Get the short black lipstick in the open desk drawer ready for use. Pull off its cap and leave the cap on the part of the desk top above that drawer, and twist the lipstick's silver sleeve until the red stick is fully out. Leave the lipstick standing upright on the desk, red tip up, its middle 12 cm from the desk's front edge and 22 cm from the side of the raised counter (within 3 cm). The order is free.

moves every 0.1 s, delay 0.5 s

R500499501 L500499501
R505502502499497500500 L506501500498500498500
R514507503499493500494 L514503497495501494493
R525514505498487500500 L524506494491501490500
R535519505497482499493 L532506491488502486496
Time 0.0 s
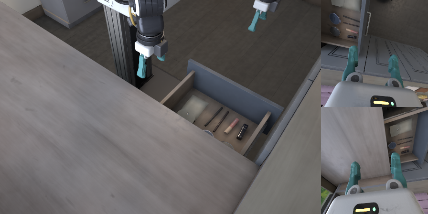C554 R497632382500600500562500578072e481542449 L590642447500600500562500578072e553553506

R539522505496480499500 L536505489486503484500
R541523506496479499496 L536503489485504484495
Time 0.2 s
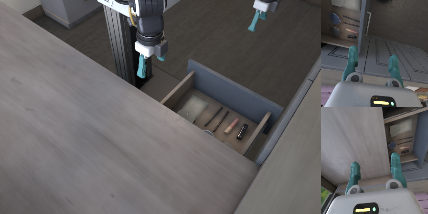C554 R498633382500600500561500579072e481542448 L590643446501600499562500578072e553553506

R541523506496479499500 L533500489485505484500
R541523506496479499496 L531498489485505484496
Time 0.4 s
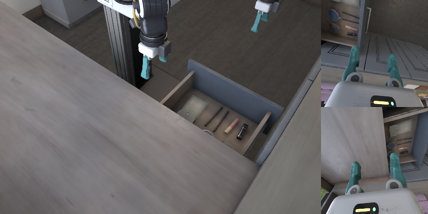C554 R502635382500600499555501583066e482542447 L594644445507600494563500578065e554553506

R541523505496479499500 L528495489484506484500
R541523505496479499496 L526493489484507485496
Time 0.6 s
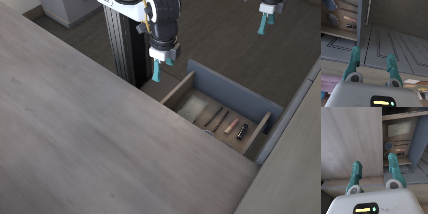C554 R510640383501600497544502590062e484544445 L601645443517598486564500577061e554554506

R542523505496479499500 L523491489484508486500
R542523506496478499496 L520490489484508486495
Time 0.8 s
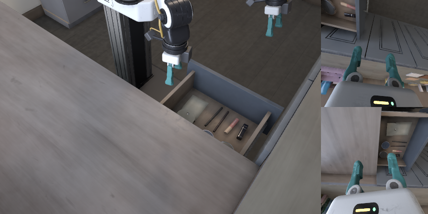C554 R518644384502600495530504595058e487545443 L608646441526594476566501575056e555554506

R542523506496478499500 L516488490484508486500
R542523506496478499496 L512486491484509487496
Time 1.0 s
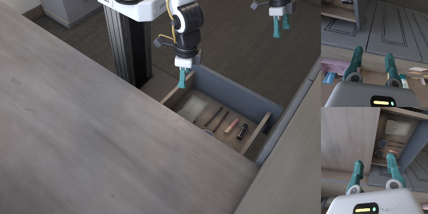C554 R526649385503600493517506598054e490548440 L614645438534588466569501572052e556554507

R542524505496479499500 L508485492484510488500
R542523505496479499500 L505483492484510489500
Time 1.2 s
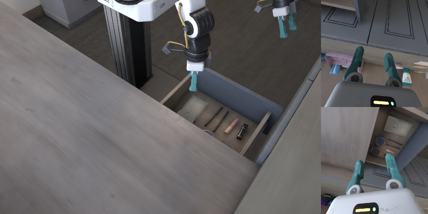C554 R534654386505600491503509600050e494551437 L618644436540580456573501568048e558554508

R542524505496479499500 L501483493483511490500
R541524505496478499500 L498482494483511490500
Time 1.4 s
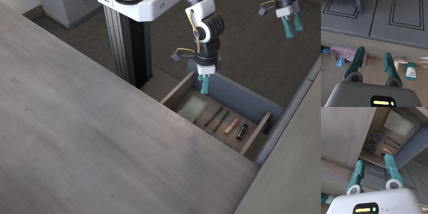C554 R542659387506599490488511599046e498554435 L622642434545571446577501564043e560555509

R540525505496478499500 L495482497483512491500
R539526504496478498500 L492480498483512491500
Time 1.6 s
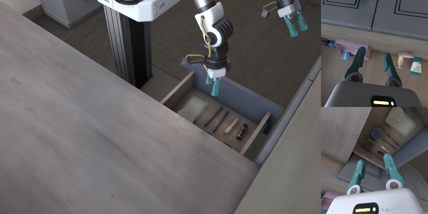C554 R550664388508599489474513596042e502559433 L624639432546561436581501559039e563555511

R538528504496479498500 L489480500483512492500
R536530503496479498500 L487480502483512493500
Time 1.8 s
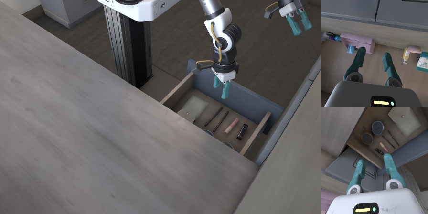C554 R558668389510599488461515591042e507564431 L624636430546551427585501553039e567555514

R533533502495479499500 L484480504483513494500
R529536501495479499500 L482479506483513495500
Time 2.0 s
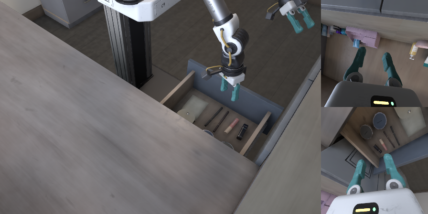C554 R566673390512598487448517584042e511569429 L624633429543540419588500547039e569556517

R522535500496484499500 L482481508484512496500
R514532499498491499500 L484483508486511496500
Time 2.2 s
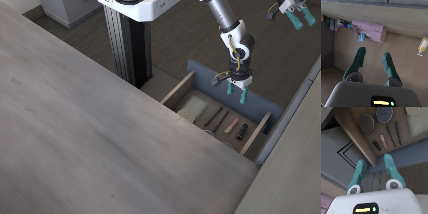C554 R574679391515598487437519575042e515576428 L622629429538528412592500540039e571556519

R508526498499496499500 L487487508489509497500
R503519498 L490490506492506498500
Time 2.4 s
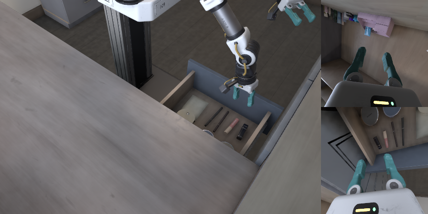C554 R580686391518598487427522565042e519584427 L619625430532516406595500532039e573557520

R501511498 L493494504495504499500
hold
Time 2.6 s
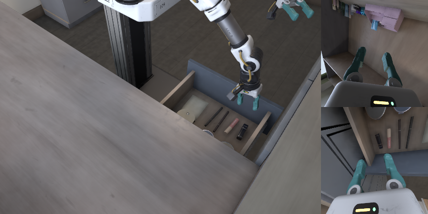C554 R585693391519597487420523555042e521592427 L616621431524505403597500524039e574557522

hold
R499499500
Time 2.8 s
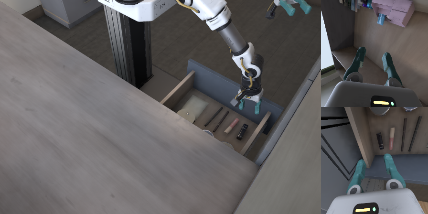C554 R587698391520597488418524552042e523599427 L613618432518497402598499518039e575558523

hold
hold
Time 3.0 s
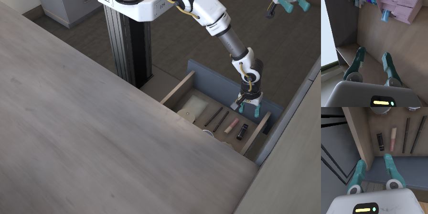C554 R588701391520597488418524552042e523602427 L612617433515493401599499515039e575558523

R499499501
L499498501
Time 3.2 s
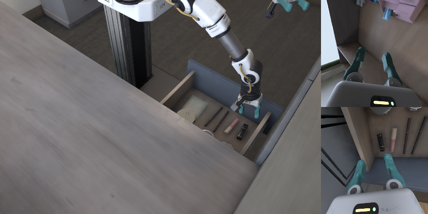C554 R588702391520597487418524552042e523602427 L612617433515493401599499515039e576558523

R499498501
hold
R499498501
L499499501
hold
L499500501
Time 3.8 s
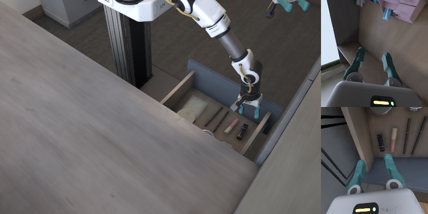C554 R588702391520597487418524552042e523602427 L612617433515493401599499515039e576558523

R499503501e500507500 L499504501e499505498
R499511501e500515500 L499511501e499513498
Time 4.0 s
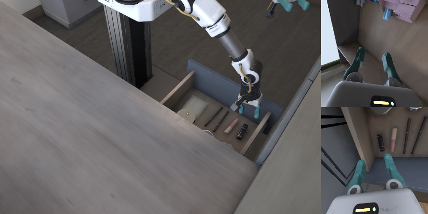C554 R588701391520597487418524552042e523602427 L612617433515493401599499515039e576558523

R499520501e500524500 L499520501e500521498
R500527500e501530500 L499526500e503527498
R500528500e501531501 L499528500e504528498
R499525501e501528501 L499525501e502526499
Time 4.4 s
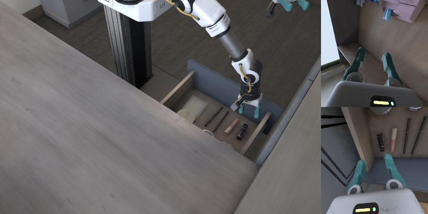C554 R588701391520597487418524552042e523602427 L612617433515493401599499515039e576558523

R499522501e500525500 L499523501e501525499
R499521501e500524500 L499521501e500524500
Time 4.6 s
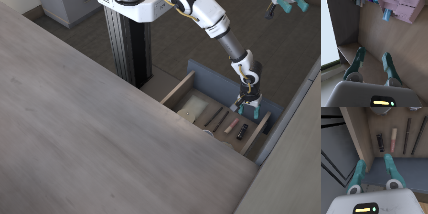C554 R588704391520597487418524552042e523606427 L611620433515493401599499515039e575562523

R499522501e500525500 L499522501e500524500
R499522501e500525500 L499522501e500524500
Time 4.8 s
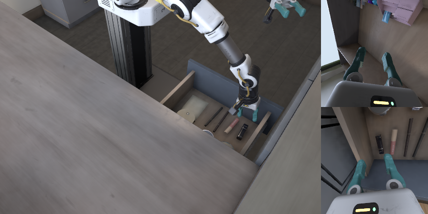C554 R588710391520597487418524552042e523612427 L611626433515493401599499515039e576567522

R499519501e500522500 L499519501e499522500
R499512500e500516500 L499512501e498517501
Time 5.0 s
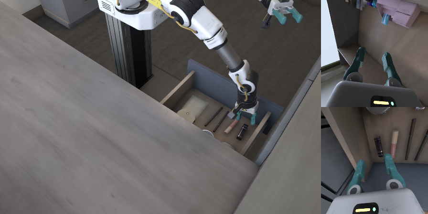C554 R588715391520597487418524552042e523616427 L612631433515493401599499515039e576572522

Re500509499
hold
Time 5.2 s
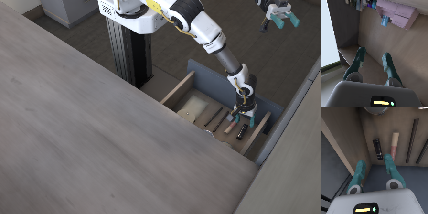C554 R588720391520597487418524552042e523621427 L611635433515493401599499515039e576576522

hold
hold
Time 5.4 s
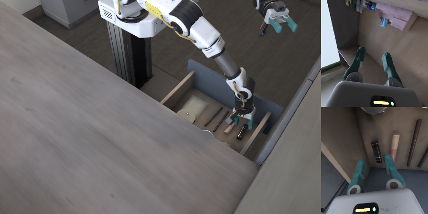C554 R588724391520597487418524552042e523625427 L611640433515493401599499515039e576581523

L500500500
R500500501500500500497 L499499500
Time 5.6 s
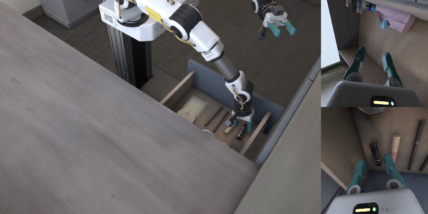C554 R588726391520597487418524552042e523627427 L611642433515493401599499515039e575583523

R499505501 L496497503497501500500
R499511500500501500494 L492494506494503500500
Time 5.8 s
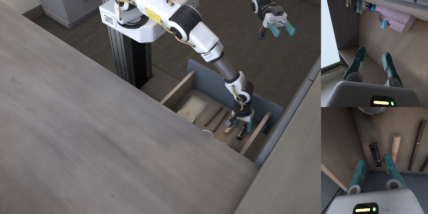C554 R588726391520597487418524552042e523627427 L611642434515493401599499515039e575583523

R500517499 L489490510490506499500
R501519498 L486487513488508499500
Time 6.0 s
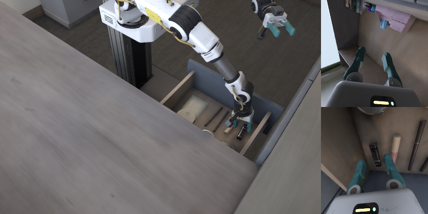C554 R588726391520597487418524552042e523627427 L611642433515493401599499515039e575583523

R502518499 L484485515487509499500
R502513499 L483485516487510499500
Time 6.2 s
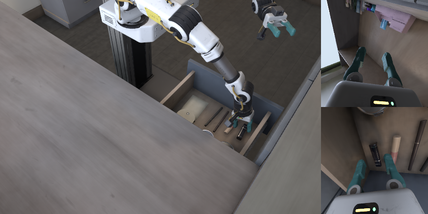C554 R588727391520597487418524552039e523627427 L611641434514492401599499514039e575583523

R501508500 L486486515489509499500
R500505500 L489489512491507499500
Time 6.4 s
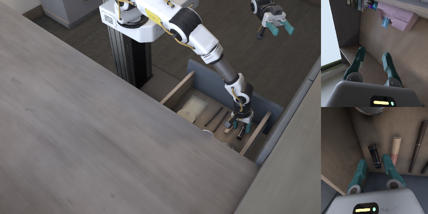C554 R588730390520597487418524552036e523631427 L609640435511486402599500511039e576583524

L493492508
hold
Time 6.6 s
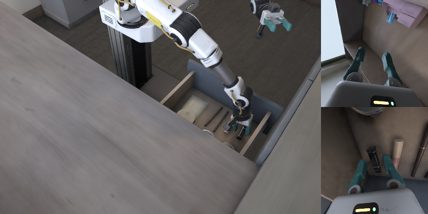C554 R588734390520597487418524552036e523636428 L606637438505478403600500506039e577583525

L499498501499501500500
R499499500500500500464
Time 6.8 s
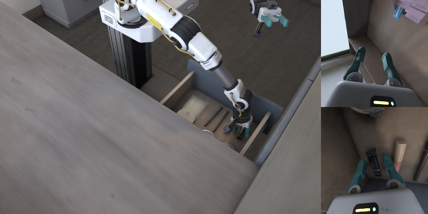C554 R589736390520597487418524553036e524639429 L603635441499471404600499499039e578584526

hold
hold
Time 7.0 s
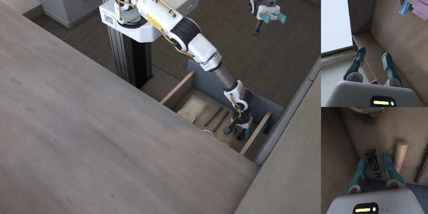C554 R589737390520597487418524553036e524640429 L602633442496467406600499496039e578584526

hold
hold
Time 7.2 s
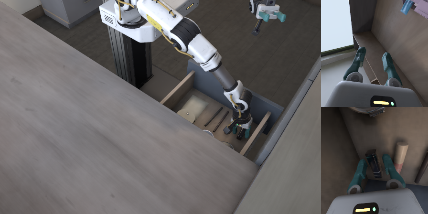C554 R589737390520597487418524552036e524640429 L602633442496466406600499496039e578584526

hold
hold
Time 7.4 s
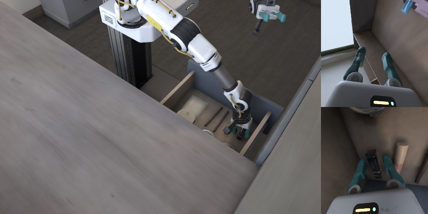C554 R589737389520597487418524552036e524640429 L602633442495466406600499495039e578584526

hold
R496487503
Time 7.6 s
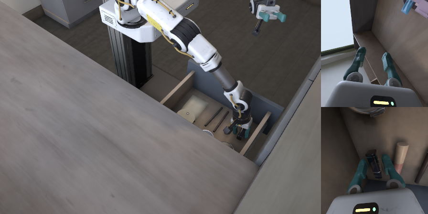C554 R589737389520597487418524552021e524640429 L602633442495466406600499495039e578584526

R493473506
R489456509499500500500
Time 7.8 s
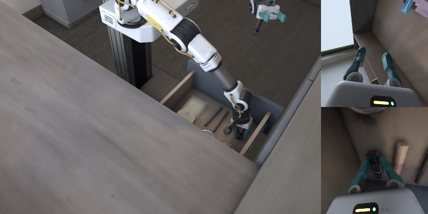C554 R589737389520597487418524553020e524640429 L602633442495466406600499495039e578584526

R485448511497499500500 L498500501
R483443512495498501500 L493503501500501499500
R482443512493497501500 L487508501499502498500
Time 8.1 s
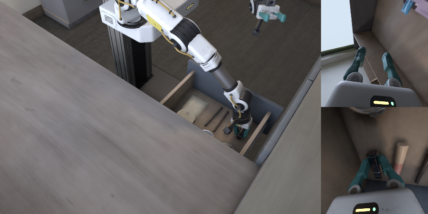C554 R589736390520597487418524553020e524638428 L602633442495466406600499495039e578584526

R482444513491496501500 L479513500499504498500
R480444514490496501500 L472518500498506497500
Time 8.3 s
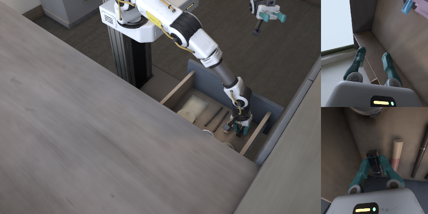C554 R587729391521597486419525552020e523628427 L602633442495466406600499495039e578584526

R479445515490496502500 L466521500498508497500
R478446515491496502500 L463523500498508496500
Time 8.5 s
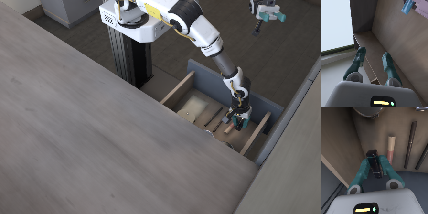C554 R584718393521596483418527551020e522614428 L601633442495466406600498495039e578585526

R477446515491496502500 L462525500498509496500
R476447516491496501500 L462525499497509496500
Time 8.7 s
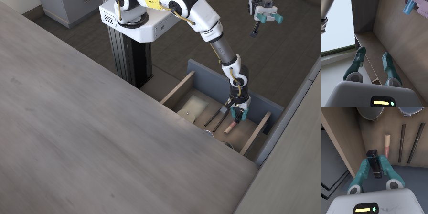C554 R580707395521595478417529547020e520602432 L598636442492465407600497493039e579586525

R475448517490496501500 L461524496497509496500
R475449518490496501500 L462522493498508496500
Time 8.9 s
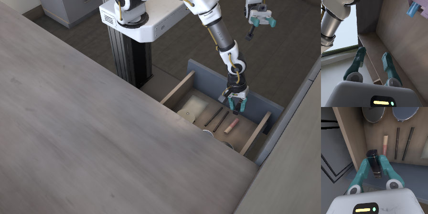C554 R576697398522594473415532543020e518591438 L591640442487464408599495488039e580589523

R474449519490497501500 L462519488498508496500
R474450518491497502500 L464517483498508496500
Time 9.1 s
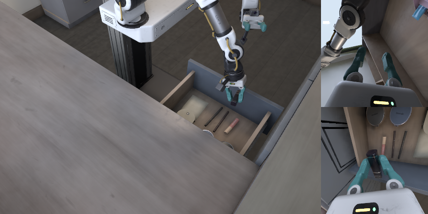C554 R572687401522592468414534538020e514582445 L584645442481463409598492483039e582592520

R477457516492497502500 L471511479498507497500
R481465513494498501500 L480506479499504498500
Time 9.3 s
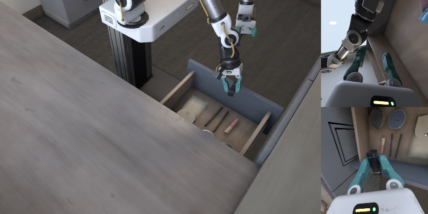C554 R567677404523590462413536534020e508574452 L577650441475462411597489477039e583596516

R487474510 L488502483500502499500
R491481508 L492500487
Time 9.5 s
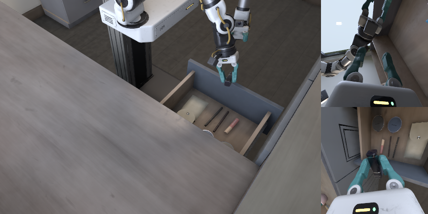C554 R562667407523587457412538529020e501568459 L570654439469461413595486472039e583600513

R495489505 L496499493
hold
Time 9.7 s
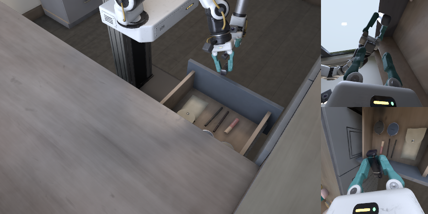C554 R558658410523585453411538525020e493564465 L564657435464461416593483468039e582604509

hold
hold
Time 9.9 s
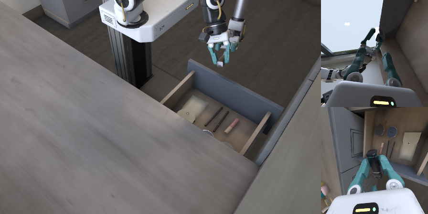C554 R555653412524584450411539523020e487562468 L561657431462461416593483466039e581606506

hold
L495493489501501499493
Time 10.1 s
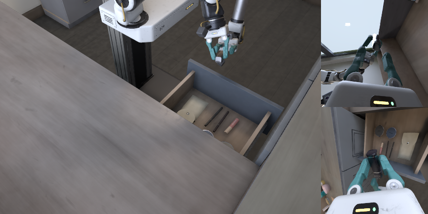C554 R554651413524584450411539523020e485562470 L560657429462461416592483466039e581606505

L490487479501503498500
L488486477
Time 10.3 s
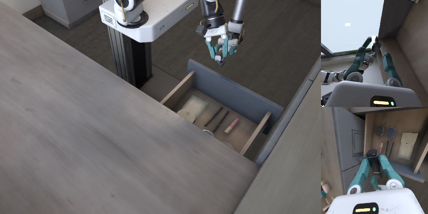C554 R554651413524584451411539523020e485562470 L560657429462461416592483466039e581606505

L491490483
L495495491
hold
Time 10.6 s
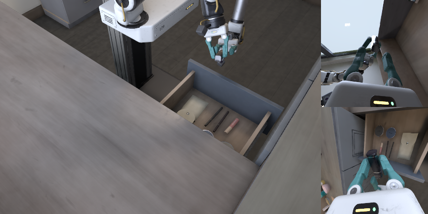C554 R554651413524584450411539523020e485562470 L560657428462461416592483466039e580606505

R499499501 L499499501
L499499501500500500468
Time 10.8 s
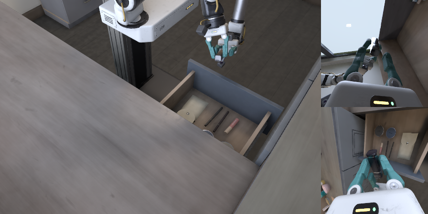C554 R554651413524584450411539523020e485562470 L558654423459462417591481463034e578604504

hold
hold
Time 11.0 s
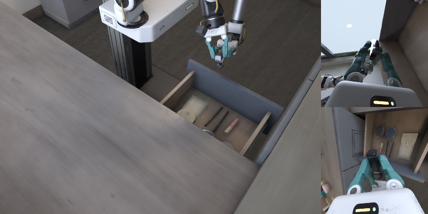C554 R554651413524584451411539523020e485562470 L557653420459462417591481463032e578604503

hold
hold
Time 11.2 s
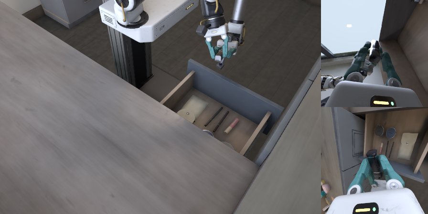C554 R554651413524584450411539523020e485562470 L557653420459462417591482463032e578604503

R498498498
R497496495
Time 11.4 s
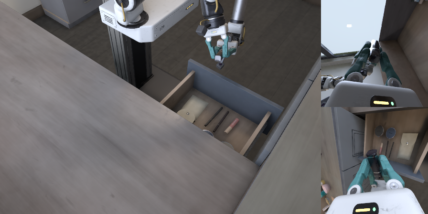C554 R553651413524584450411539523020e485562470 L556653420459462417591482463020e578604503

R494494489
R491491484
R489489480
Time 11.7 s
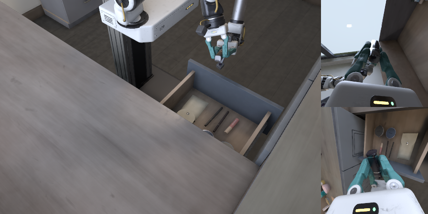C554 R553651413524584450411539523020e485562470 L556653420459462417591482463020e578604503

R486488476 L500499501499499498500
R483489473501504499500 L500499501495496490500
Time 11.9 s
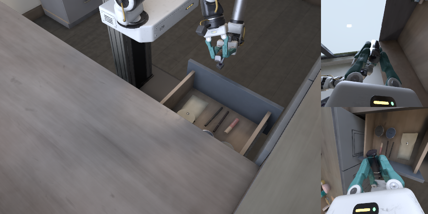C554 R553650413524584451411539523020e485562470 L556653420459462417591482464020e577604503

R480492471502508498500 L499499501491492482500
R477498471503513497500 L499499501488489477500
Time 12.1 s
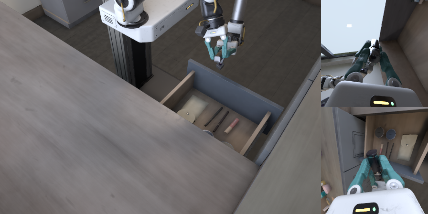C554 R552649409524584451411539523020e484562470 L556653420459462417591482463020e578604503

R473505471504517497500 L499499501487488475500
R471509473505519496500 L500499501487488475500
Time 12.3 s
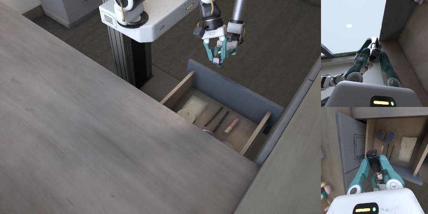C554 R549647405524584451411539523020e483562470 L557653420459462417591481464020e578604503

R469512474506520496500 L500499501487489475500
R470514476505519496500 L499499501487489476500
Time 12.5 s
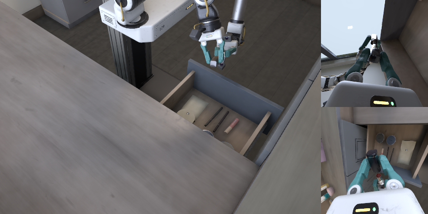C554 R546645399522584451413540528020e483562469 L557653420459463417590469469020e577604502

R470515477505519496500 L499499500487489476500
R470516477505519496500 L500499501487488475500
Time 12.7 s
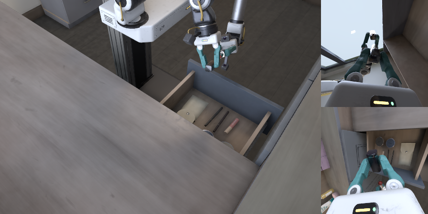C554 R541646393519585451417541538020e484562467 L556653420459462417585452480020e576603502

R470516477505520496500 L500499501488488475500
R470517478505519496500 L499499501488489475500
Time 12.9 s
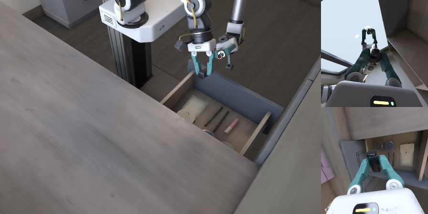C554 R535649388515587452424541551020e485563465 L557653420459463417577437491020e575603501

R470516478505519496500 L500499501487489475500
R470516478506519496500 L500499501487489475500
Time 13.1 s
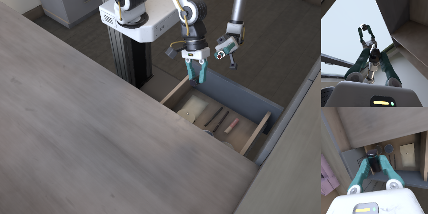C554 R530652383511588454432541561020e487563462 L556653420459462417566425502020e575603500

R471517478506519496500 L499499501487488476500
R472519479505519496500 L499499501487489476500
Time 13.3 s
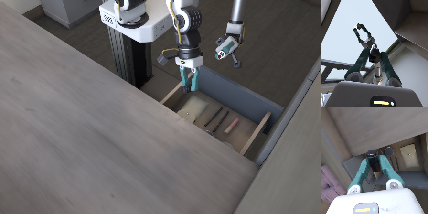C554 R524655378508590456442540571020e488564458 L556653420459462417552415513020e574602500

R473522480505519496500 L499499501487489475500
R474525482505520496500 L500499501487489475500
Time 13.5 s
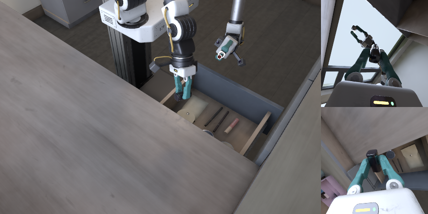C554 R518659374505591459453539579020e490566454 L557653420459463417536410523020e573602499

R477527483505519496500 L500499501487489475500
R480530486505519496500 L500499502487489476500
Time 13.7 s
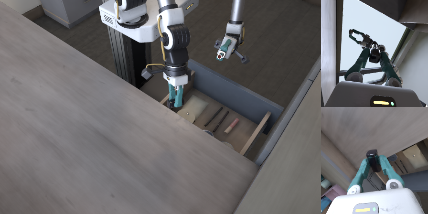C554 R513662369502593462464536586020e490568449 L557653420459462417518407533020e572602498

R484533488505518496500 L500499502487488476500
R488534492504515497500 L500499502487488476500
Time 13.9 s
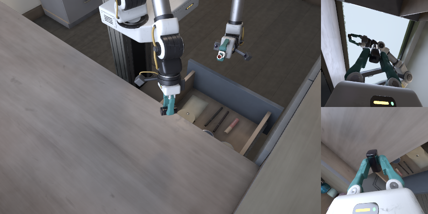C554 R508667365500594466477533591020e491571444 L556653420459462417500409541020e571602498

R492533494502512497500 L500499501487489475500
R496528497 L500498501487489475500
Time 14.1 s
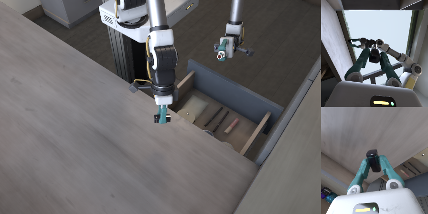C554 R503672361498595469490530595020e492575438 L556653420459462417481414548020e570602497

R498522499 L499499501487489475500
R499514501500500500500 L499499502487488476500
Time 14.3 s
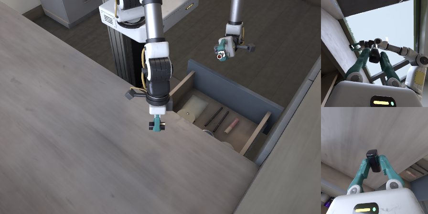C554 R500679358497596474503527596020e492579433 L556653420459462417464423553020e569601496

R499508501 L500499502488489477500e498501498
R500503501 L500499501492493485500
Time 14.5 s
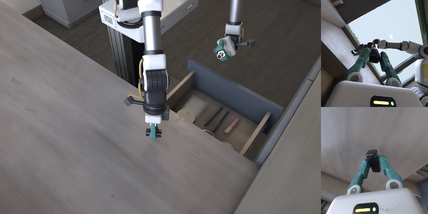C554 R498686357496597476511524596020e493583428 L556653420459462417448435555020e568601495

L500499501497497493500
hold
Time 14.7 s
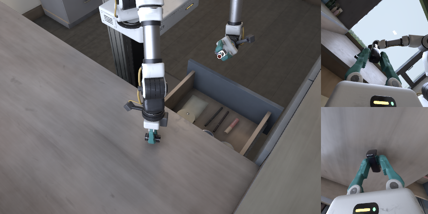C554 R497691356497597476514524596020e493586426 L556653420459462417434450556020e566601495

L500499501500500500500
hold
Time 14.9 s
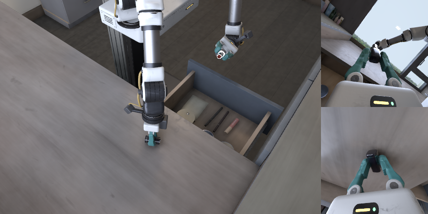C554 R497693356497597476514524596020e493587425 L556653420459462417423466554020e565601494

R500500501500500500512
hold
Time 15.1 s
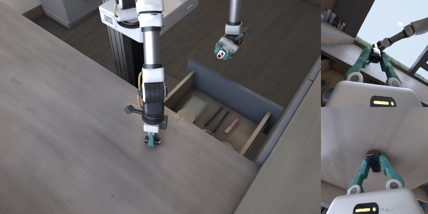C554 R497693356497597476514524596020e493587425 L556653420459462417420472553020e566601494

hold
hold
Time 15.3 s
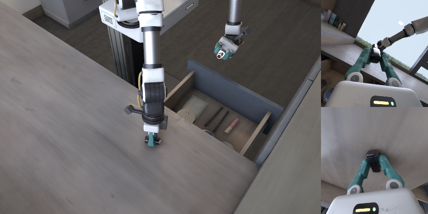C554 R497693356497597476514524596020e493587425 L556653420459462417420472552020e566601494

hold
hold
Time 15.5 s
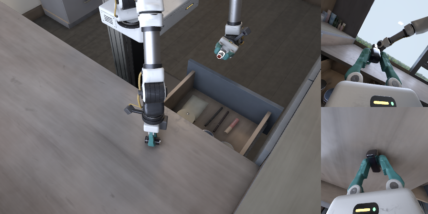C554 R497693356497597476514524596020e493587425 L556653420459462417420472553020e566601494

R501494504499501499500
R501485506498503496500
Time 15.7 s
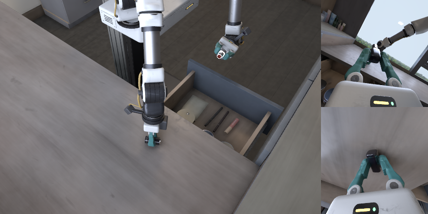C554 R497693356497597476514524596031e493587425 L556653420459462417420472553020e566601494

R503474509498506492500
R506467513500510489500
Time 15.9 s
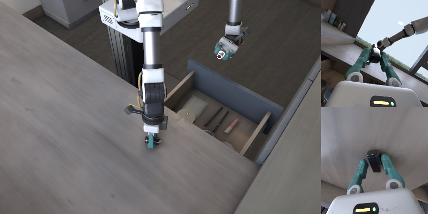C554 R497693356497597476514524596031e493587425 L556653420459462417420472553020e566601494

R511465517504513487500
R515466521506514487500
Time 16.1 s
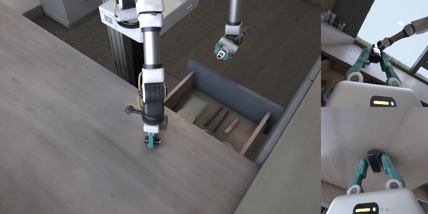C554 R497693356497597476514524596032e493587425 L556653420459462417420472553020e566601494

R518470524508514487500
R520473526509514487500
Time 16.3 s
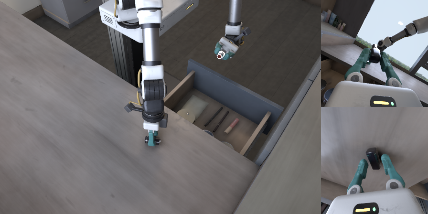C554 R498688358500597474519525595032e491583428 L556653420459462417420472553020e566601494

R522475527511513487500
R523476527512513487500
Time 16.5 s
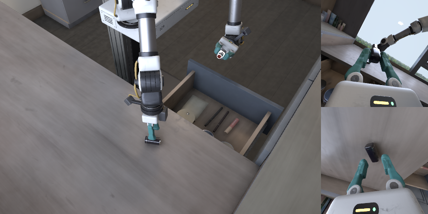C554 R500682360506597476529522593032e489579431 L556653420459462417420472553020e566601494

R524477528513513488500
R524478528513513488500
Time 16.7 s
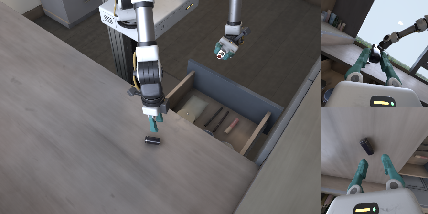C554 R503676365512597479539515591032e487575436 L556653420459462417420472553020e566601494

R524479528513512489500
R523479527514512489500
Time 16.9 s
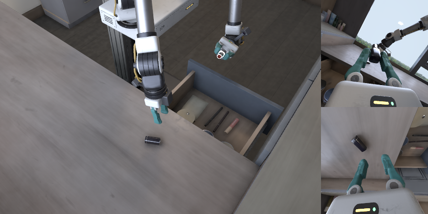C554 R507671370519597484548505588032e486572439 L556653420459462417420472553020e566601494

R523479527515512490500
R522479527515512490500
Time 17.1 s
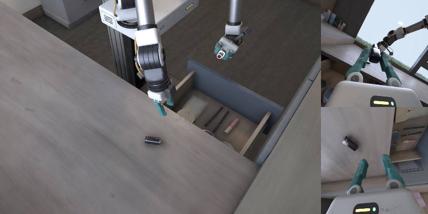C554 R511667375526596490555494583032e485570442 L556653420459462417420472553020e566601494

R522480526515512491500
R522480526515512491500e492496507
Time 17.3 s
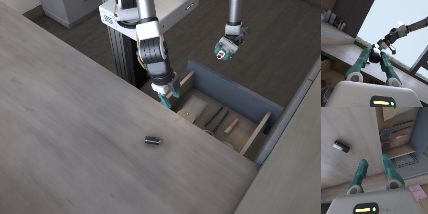C554 R516663380532595495561483577032e484569445 L556653420459462417420472553020e566601494

R521481525516512492500e481497503
R520480525516512493500e473498501
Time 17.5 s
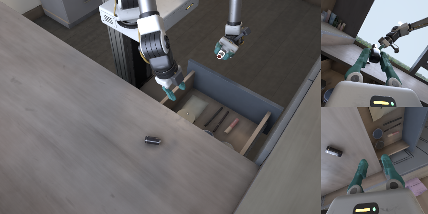C554 R520659385538593501566472570032e484567448 L556653420459462417420472553020e566601494

R520480524515512493500e473500501
R521480525515512493500e477500502
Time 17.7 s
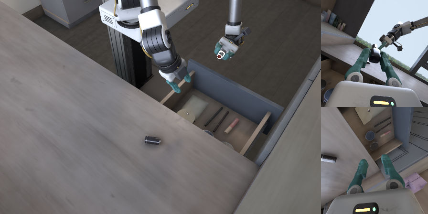C554 R524655390544590507569462561032e483566450 L556653420459462417420472553020e566601494

R523482525516512493500e485500503
R524484525516513493500e493499504
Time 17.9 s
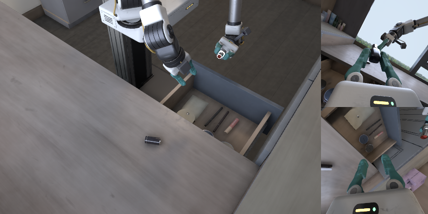C554 R528652394549586512572452551032e480565451 L556653420459462417420472553020e566601494

R524488523515512493500
R522494519513511494500
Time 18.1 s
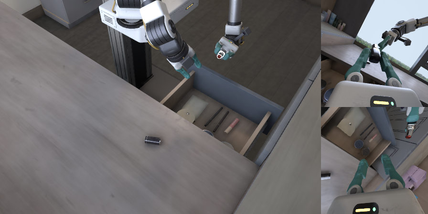C554 R532648399553583516573445540032e475565452 L556653420459462417420472553020e566601494

R519500515511509496500
R514504510508507497500
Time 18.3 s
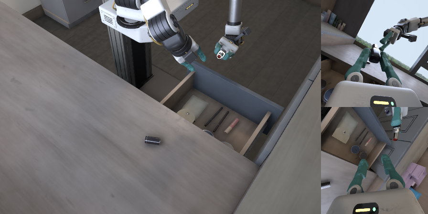C554 R536645403558579520574439528032e472565453 L556653420459462417420472553020e566601494

R509504506506505498500
hold
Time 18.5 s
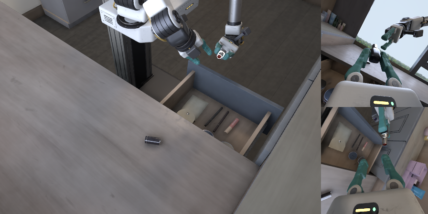C554 R541643408563574523573433515032e472565454 L556653420459462417420472553020e566601494

hold
hold
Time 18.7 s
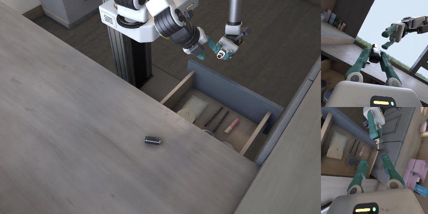C554 R544643411567571524572431505032e472565454 L556653420459462417420472553020e566601494

R505504503499500499497
R511509505499500499494
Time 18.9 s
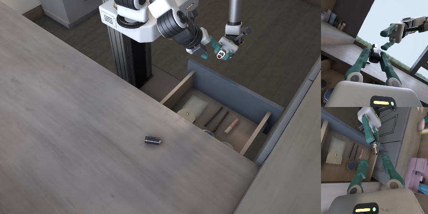C554 R547644412568569525571430499032e472565452 L556653420459462417420472553020e566601494

R516513507
R516513507
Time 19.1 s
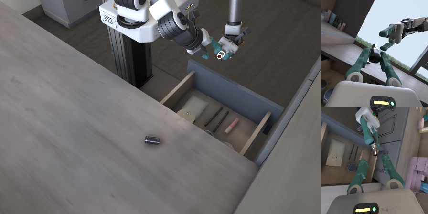C554 R547644412569568525571429498032e472565452 L556653420459462417420472553020e566601494

R513510506
R509507505
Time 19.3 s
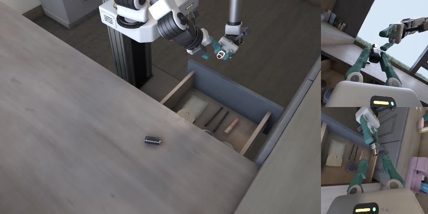C554 R547645412569568524571429498032e471565451 L556653420459462417420472553020e566601494

hold
hold
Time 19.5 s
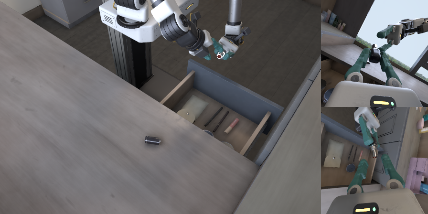C554 R550647413569568524570429498032e471567448 L556653420459462417420472553020e566601494

hold
R500499501500500500474
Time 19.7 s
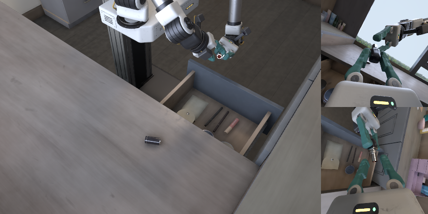C554 R553650414569568525570429498026e472568446 L556653420459462417420472553020e566601494

hold
hold
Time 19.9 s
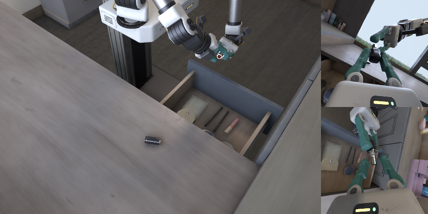C554 R554651415569568524570429498026e472568445 L556653420459462417420472553020e566601494

hold
hold
hold
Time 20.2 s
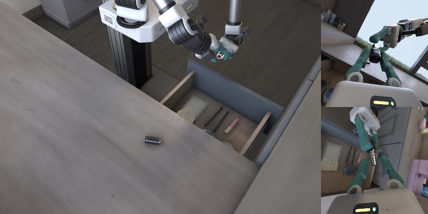C554 R554651415569568524570429498026e472568445 L556653420459462417420472553020e566601494

L500499501505504509500
L500499501513512526500
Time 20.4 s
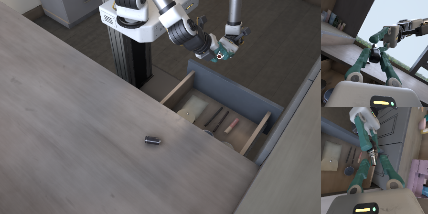C554 R555651414569568524570429498014e472568445 L556653420459462417420472553020e566601494

L500499502521519541500
L500499502524522548500
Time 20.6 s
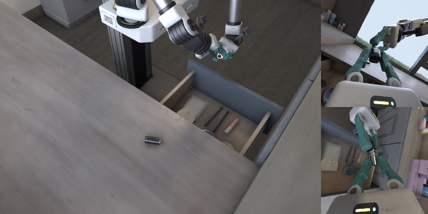C554 R555651415569568524570429498013e472568445 L556653420459462417420472553020e566601494

L500499502526522550500
L500499501526523550500
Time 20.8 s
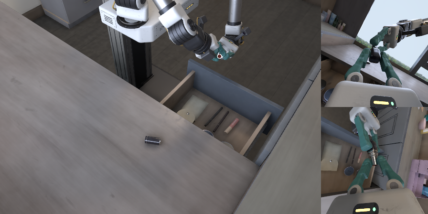C554 R555651414569568524570429498013e472568445 L556653420459462417422468553020e566601494

L500499501526523551500
L500500501526523551500
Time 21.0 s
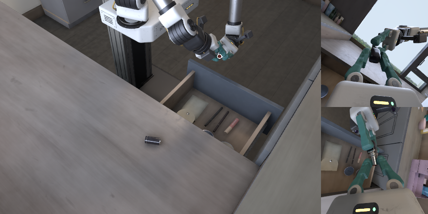C554 R555651414569568524570429498013e472568444 L556653420459462417440443556020e567601495

L501500501526523551500
L500500501527524551500
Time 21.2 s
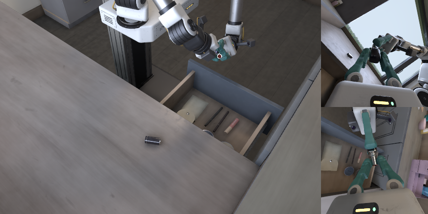C554 R555651414569568525570429498013e472569444 L556653420459462417471419551020e569601497

L500500501527524551500
L500500501527523550500
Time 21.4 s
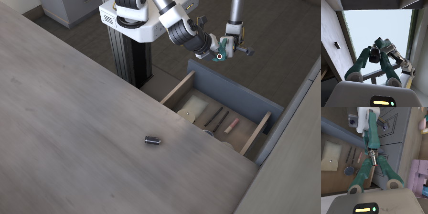C554 R555651414569568524570429498013e472569444 L556653420459462417509408538020e571602498

L500500501527523550500
L500500501527523551500
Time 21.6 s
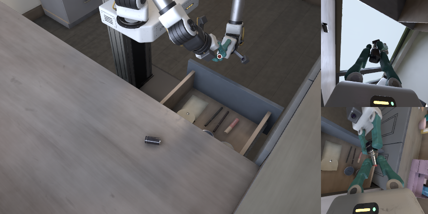C554 R555651414569568524570429498013e472569444 L556653420459461417544412519020e573603499

L500500501526523551500
L499500501526523551500
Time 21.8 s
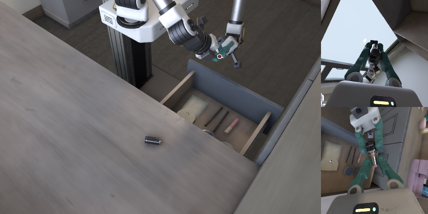C554 R555651414569568524570429498013e472569444 L556653420459462417573432496020e575603501

L499500501526524552500
L499500501526524551500
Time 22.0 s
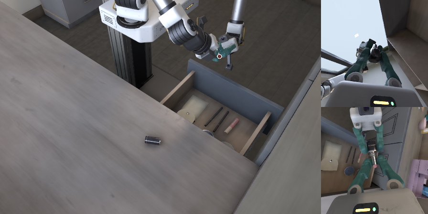C554 R555651414569568524570429498013e472569444 L556653420459462417589462474020e577603502

L499500501526523551500
L499500501527523551500
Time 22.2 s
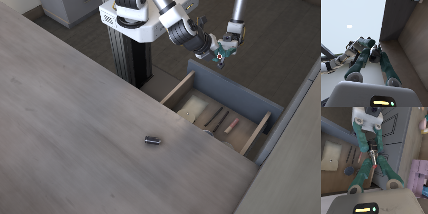C554 R554651415569568525571429499013e472569444 L557653420459463417590499456020e578604504

L499500501527523551500
L499500501526524551500
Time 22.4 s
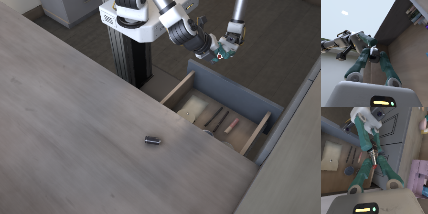C554 R554651415569568525571429499013e472568445 L557653420459462417576536446020e580605505

L499500501526524551500
L499500501526524551500
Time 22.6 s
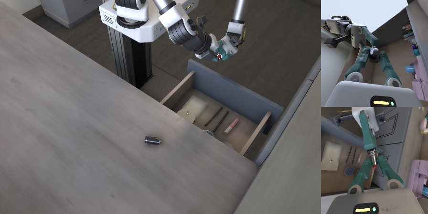C554 R554651415569568525571429499013e472568445 L557653420459462417549567445020e581606506

L499500501525523549500
L499500501524521546500
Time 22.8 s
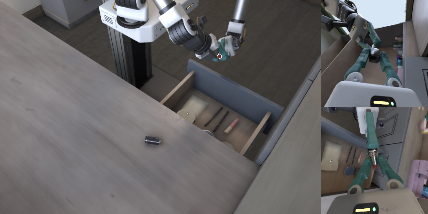C554 R554651415569568525570429498013e472568445 L557653420459462417514587454020e582607507

L499500502520518538500
L499500502515514528500
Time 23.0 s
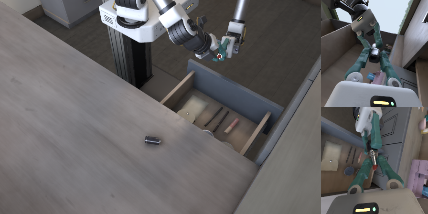C554 R554651415569568525570429498013e472568445 L557653420459462417476592469020e583608508

L499499501509509517500
L499499501
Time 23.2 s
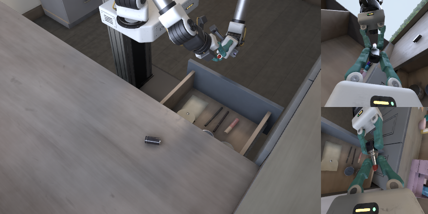C554 R555651415569568524570429498013e472568445 L557653420459462417443582490020e585609509

hold
L499500501501501501500
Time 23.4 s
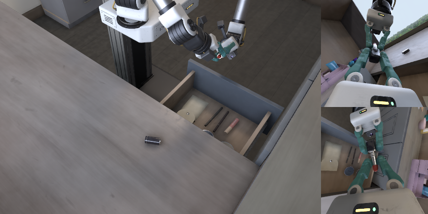C554 R555651415569568525570429498013e472569444 L557653420459462417423563509020e585609510

hold
hold
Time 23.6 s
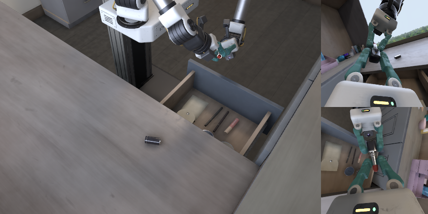C554 R554651415569568524571429498013e472568445 L557653420459462417416551518020e586610510

L499499502500500500516
hold
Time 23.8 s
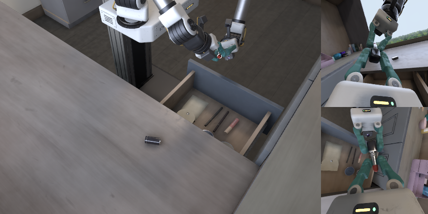C554 R554651415569568524571429498013e472568445 L557653420459462417415550519020e586610510

hold
hold
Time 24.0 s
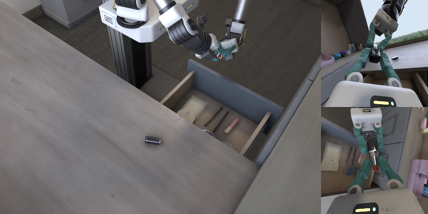C554 R554651415569568524571429498013e472568445 L557653420459462417415549519020e586610510

hold
hold
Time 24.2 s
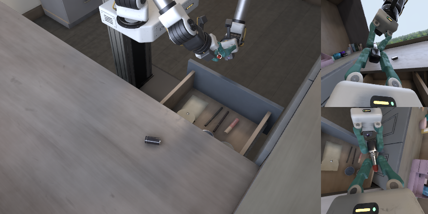C554 R554651415569568524571429498013e472568445 L557653420459462417415549519020e586610510

R498498500 L501500502
R495496493499500501500 L503502507
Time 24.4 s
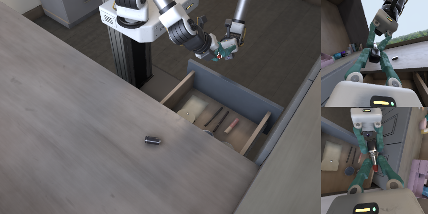C554 R554651415569568525571429498013e472568445 L557653420459462417415549519020e586610510

R490494483496500502500 L506504513
R485496472491500504500 L509507519
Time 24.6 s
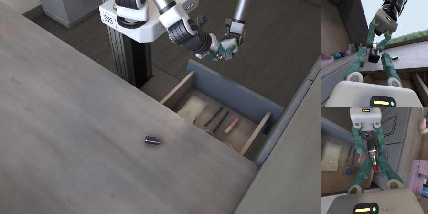C554 R555651415569568524570429498013e472568445 L556653420459462417415549519036e586610510

R481499464486500507500 L511509523
R480504459482501509500 L510509522
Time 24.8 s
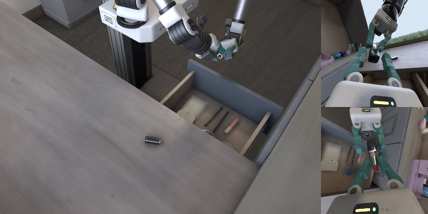C554 R554651414569568524570429498013e472568445 L556653420459462417415549520036e586610510

R480507458481501510500 L509507518
R480510459481500509500 L506505514
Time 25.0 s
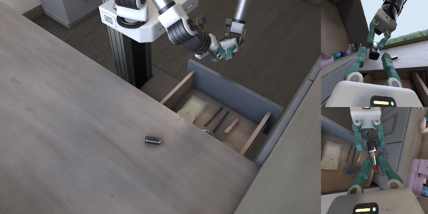C554 R553650411569569523571430499013e472568445 L557654422459462417415549520036e586610511

R480512459482500509500 L505504510
R479513459481500510500 L502502506
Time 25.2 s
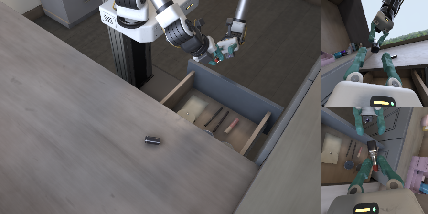C554 R549650405566573518574432505013e472568445 L559656426459462417415549520036e588610513

R480513459481501510500
R480512460481500510500
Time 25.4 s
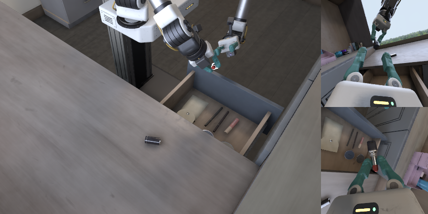C554 R546651396561579508578438513013e473568445 L561657430459462417415549519036e588610515

R480512460481500509500
R480513460481500509500
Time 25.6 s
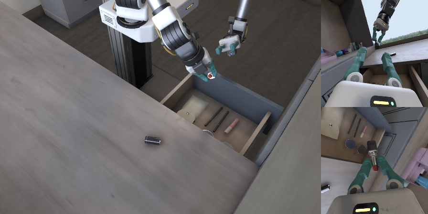C554 R542654388557582498581445520013e473569443 L562658432459462417415549519036e589611516

R480514460481501509500
R481516461481501510500
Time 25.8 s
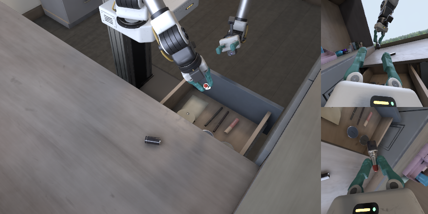C554 R538656380551585488584453526013e474570441 L563659432459462417415549520036e589611516

R482518463481500510500
R483523466481500510500
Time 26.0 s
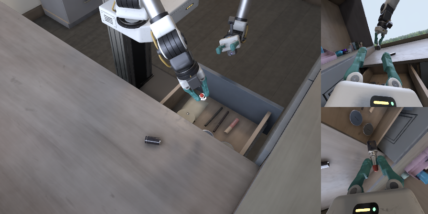C554 R535659372546586478587461532013e475572439 L563659432459462417415549520036e589611516

R485527469482500509500
R488530477485500507500
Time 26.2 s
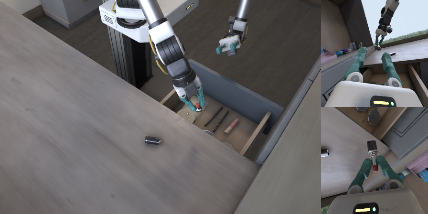C554 R531662364541585467589470536013e476573436 L563659432459462417415549520036e589611516

R492530485488501506500
R495526493492501503500
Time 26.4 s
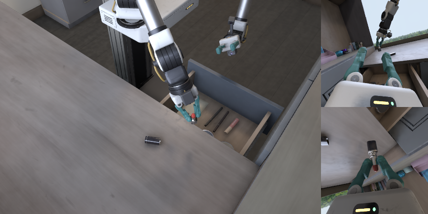C554 R528665356536583457590481539013e478575434 L563659432459462417415549520036e589611516

R498521497
R498514499
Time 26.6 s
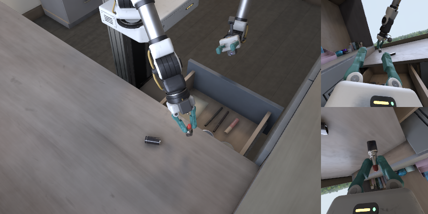C554 R525671350531579448591491541013e481578430 L563659432459462417415549520036e589611516

R499508501
R500503502
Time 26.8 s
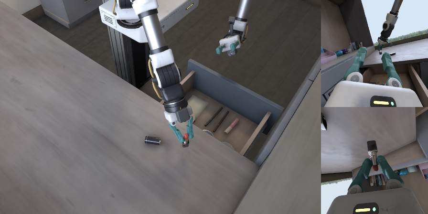C554 R523677346528576441591498541013e485582427 L563659432459462417415549520036e589611516

hold
hold
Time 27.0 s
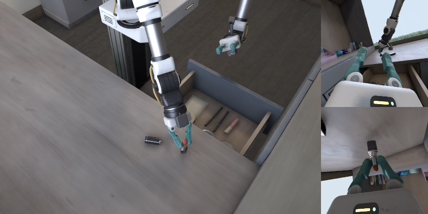C554 R522681345527574439591500541013e487585425 L563659432459462417415549520036e589611516

R500500501
hold
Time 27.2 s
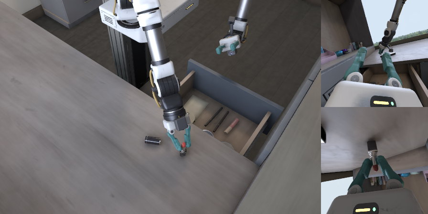C554 R522684345527574439591500540013e487586424 L562659432459462417415549520036e589611516

hold
L501499501
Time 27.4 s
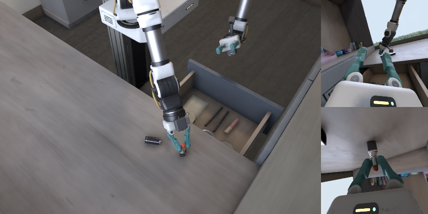C554 R522684345527574438591500540013e487586424 L563659432459462417415549520036e589611516

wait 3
R500500501501500500523
hold
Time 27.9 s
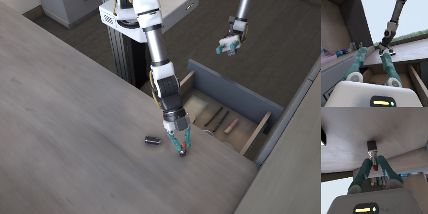C554 R522684345527574439591500541013e487586424 L563659432459462417415549520036e589611516

hold
R500500501500500500500
hold
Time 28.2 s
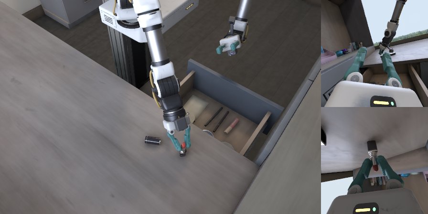C554 R522684345527574439591500541013e487586424 L563659433459462417415549520036e589611516

hold
R499497502500500500504
R497491507
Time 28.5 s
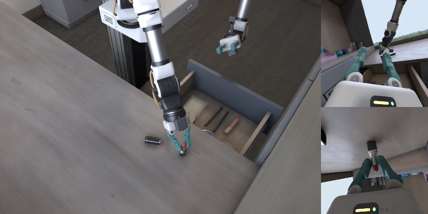C554 R522684345527574439591500540013e487586424 L563659432459462417415549520036e589611516

R495483512500500500508
R493472518
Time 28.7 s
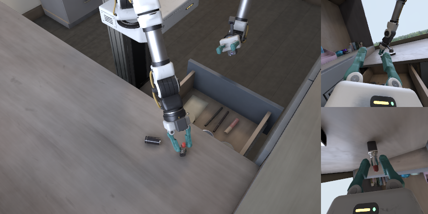C554 R522684345527575439591500541036e487586424 L563659432459462417415549520036e589611516

R491463522
R491457522
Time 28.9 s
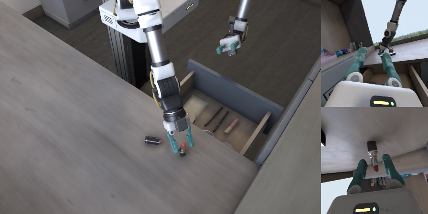C554 R522684345527575439591500541039e487586424 L563659432459462417415549520036e589611516

R492456520
R494462515
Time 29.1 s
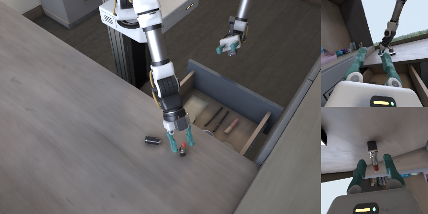C554 R522682346527575439591500540044e486583426 L563659432459462417415549520036e589611516

R496472511500500500503
R497484506
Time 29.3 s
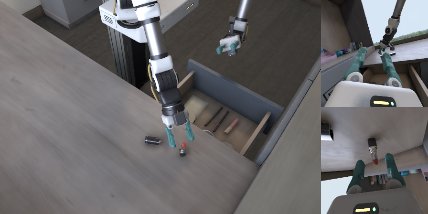C554 R520677350527575439591500541048e485578431 L563659432459462417415549520036e589611516

hold
hold
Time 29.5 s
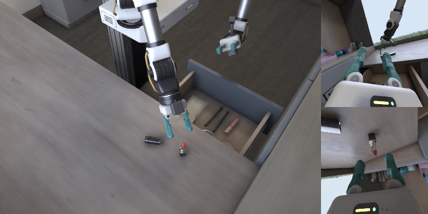C554 R519668354527574439591500540048e482573438 L563659432459462417415549520036e589611516

hold
hold
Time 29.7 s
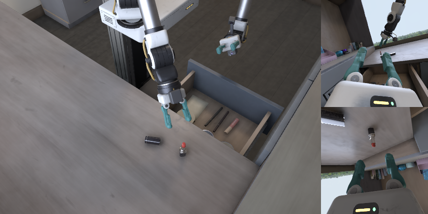C554 R517662356527574439591500540048e480570443 L563659433459462417415549520036e589611516

hold
hold
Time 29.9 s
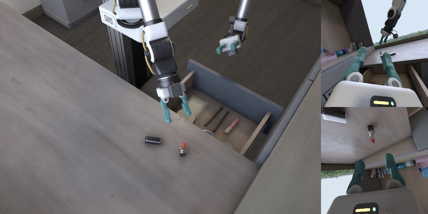C554 R517659357527574439591500540051e480569444 L563659433459462417415549520036e589611516

hold
hold
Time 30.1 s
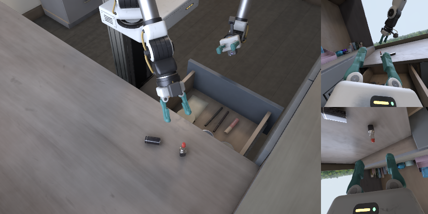C554 R517659357527574439591500540051e480569444 L563659432459462417415549520036e589611516

hold
hold
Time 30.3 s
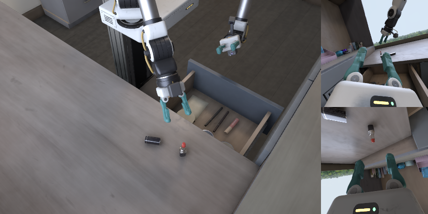C554 R517659357527574439591500540051e480569444 L563659432459462417415549520036e589611516

hold
hold
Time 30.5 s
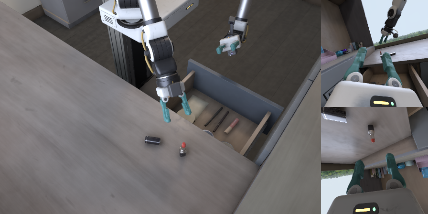C554 R517659357527574439591500540051e480569444 L563659432459462417415549520036e589611516

hold
hold
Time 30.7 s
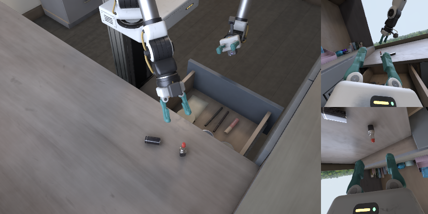C554 R517659357527574439591500540051e480569444 L563659432459462417415549520036e589611516

done
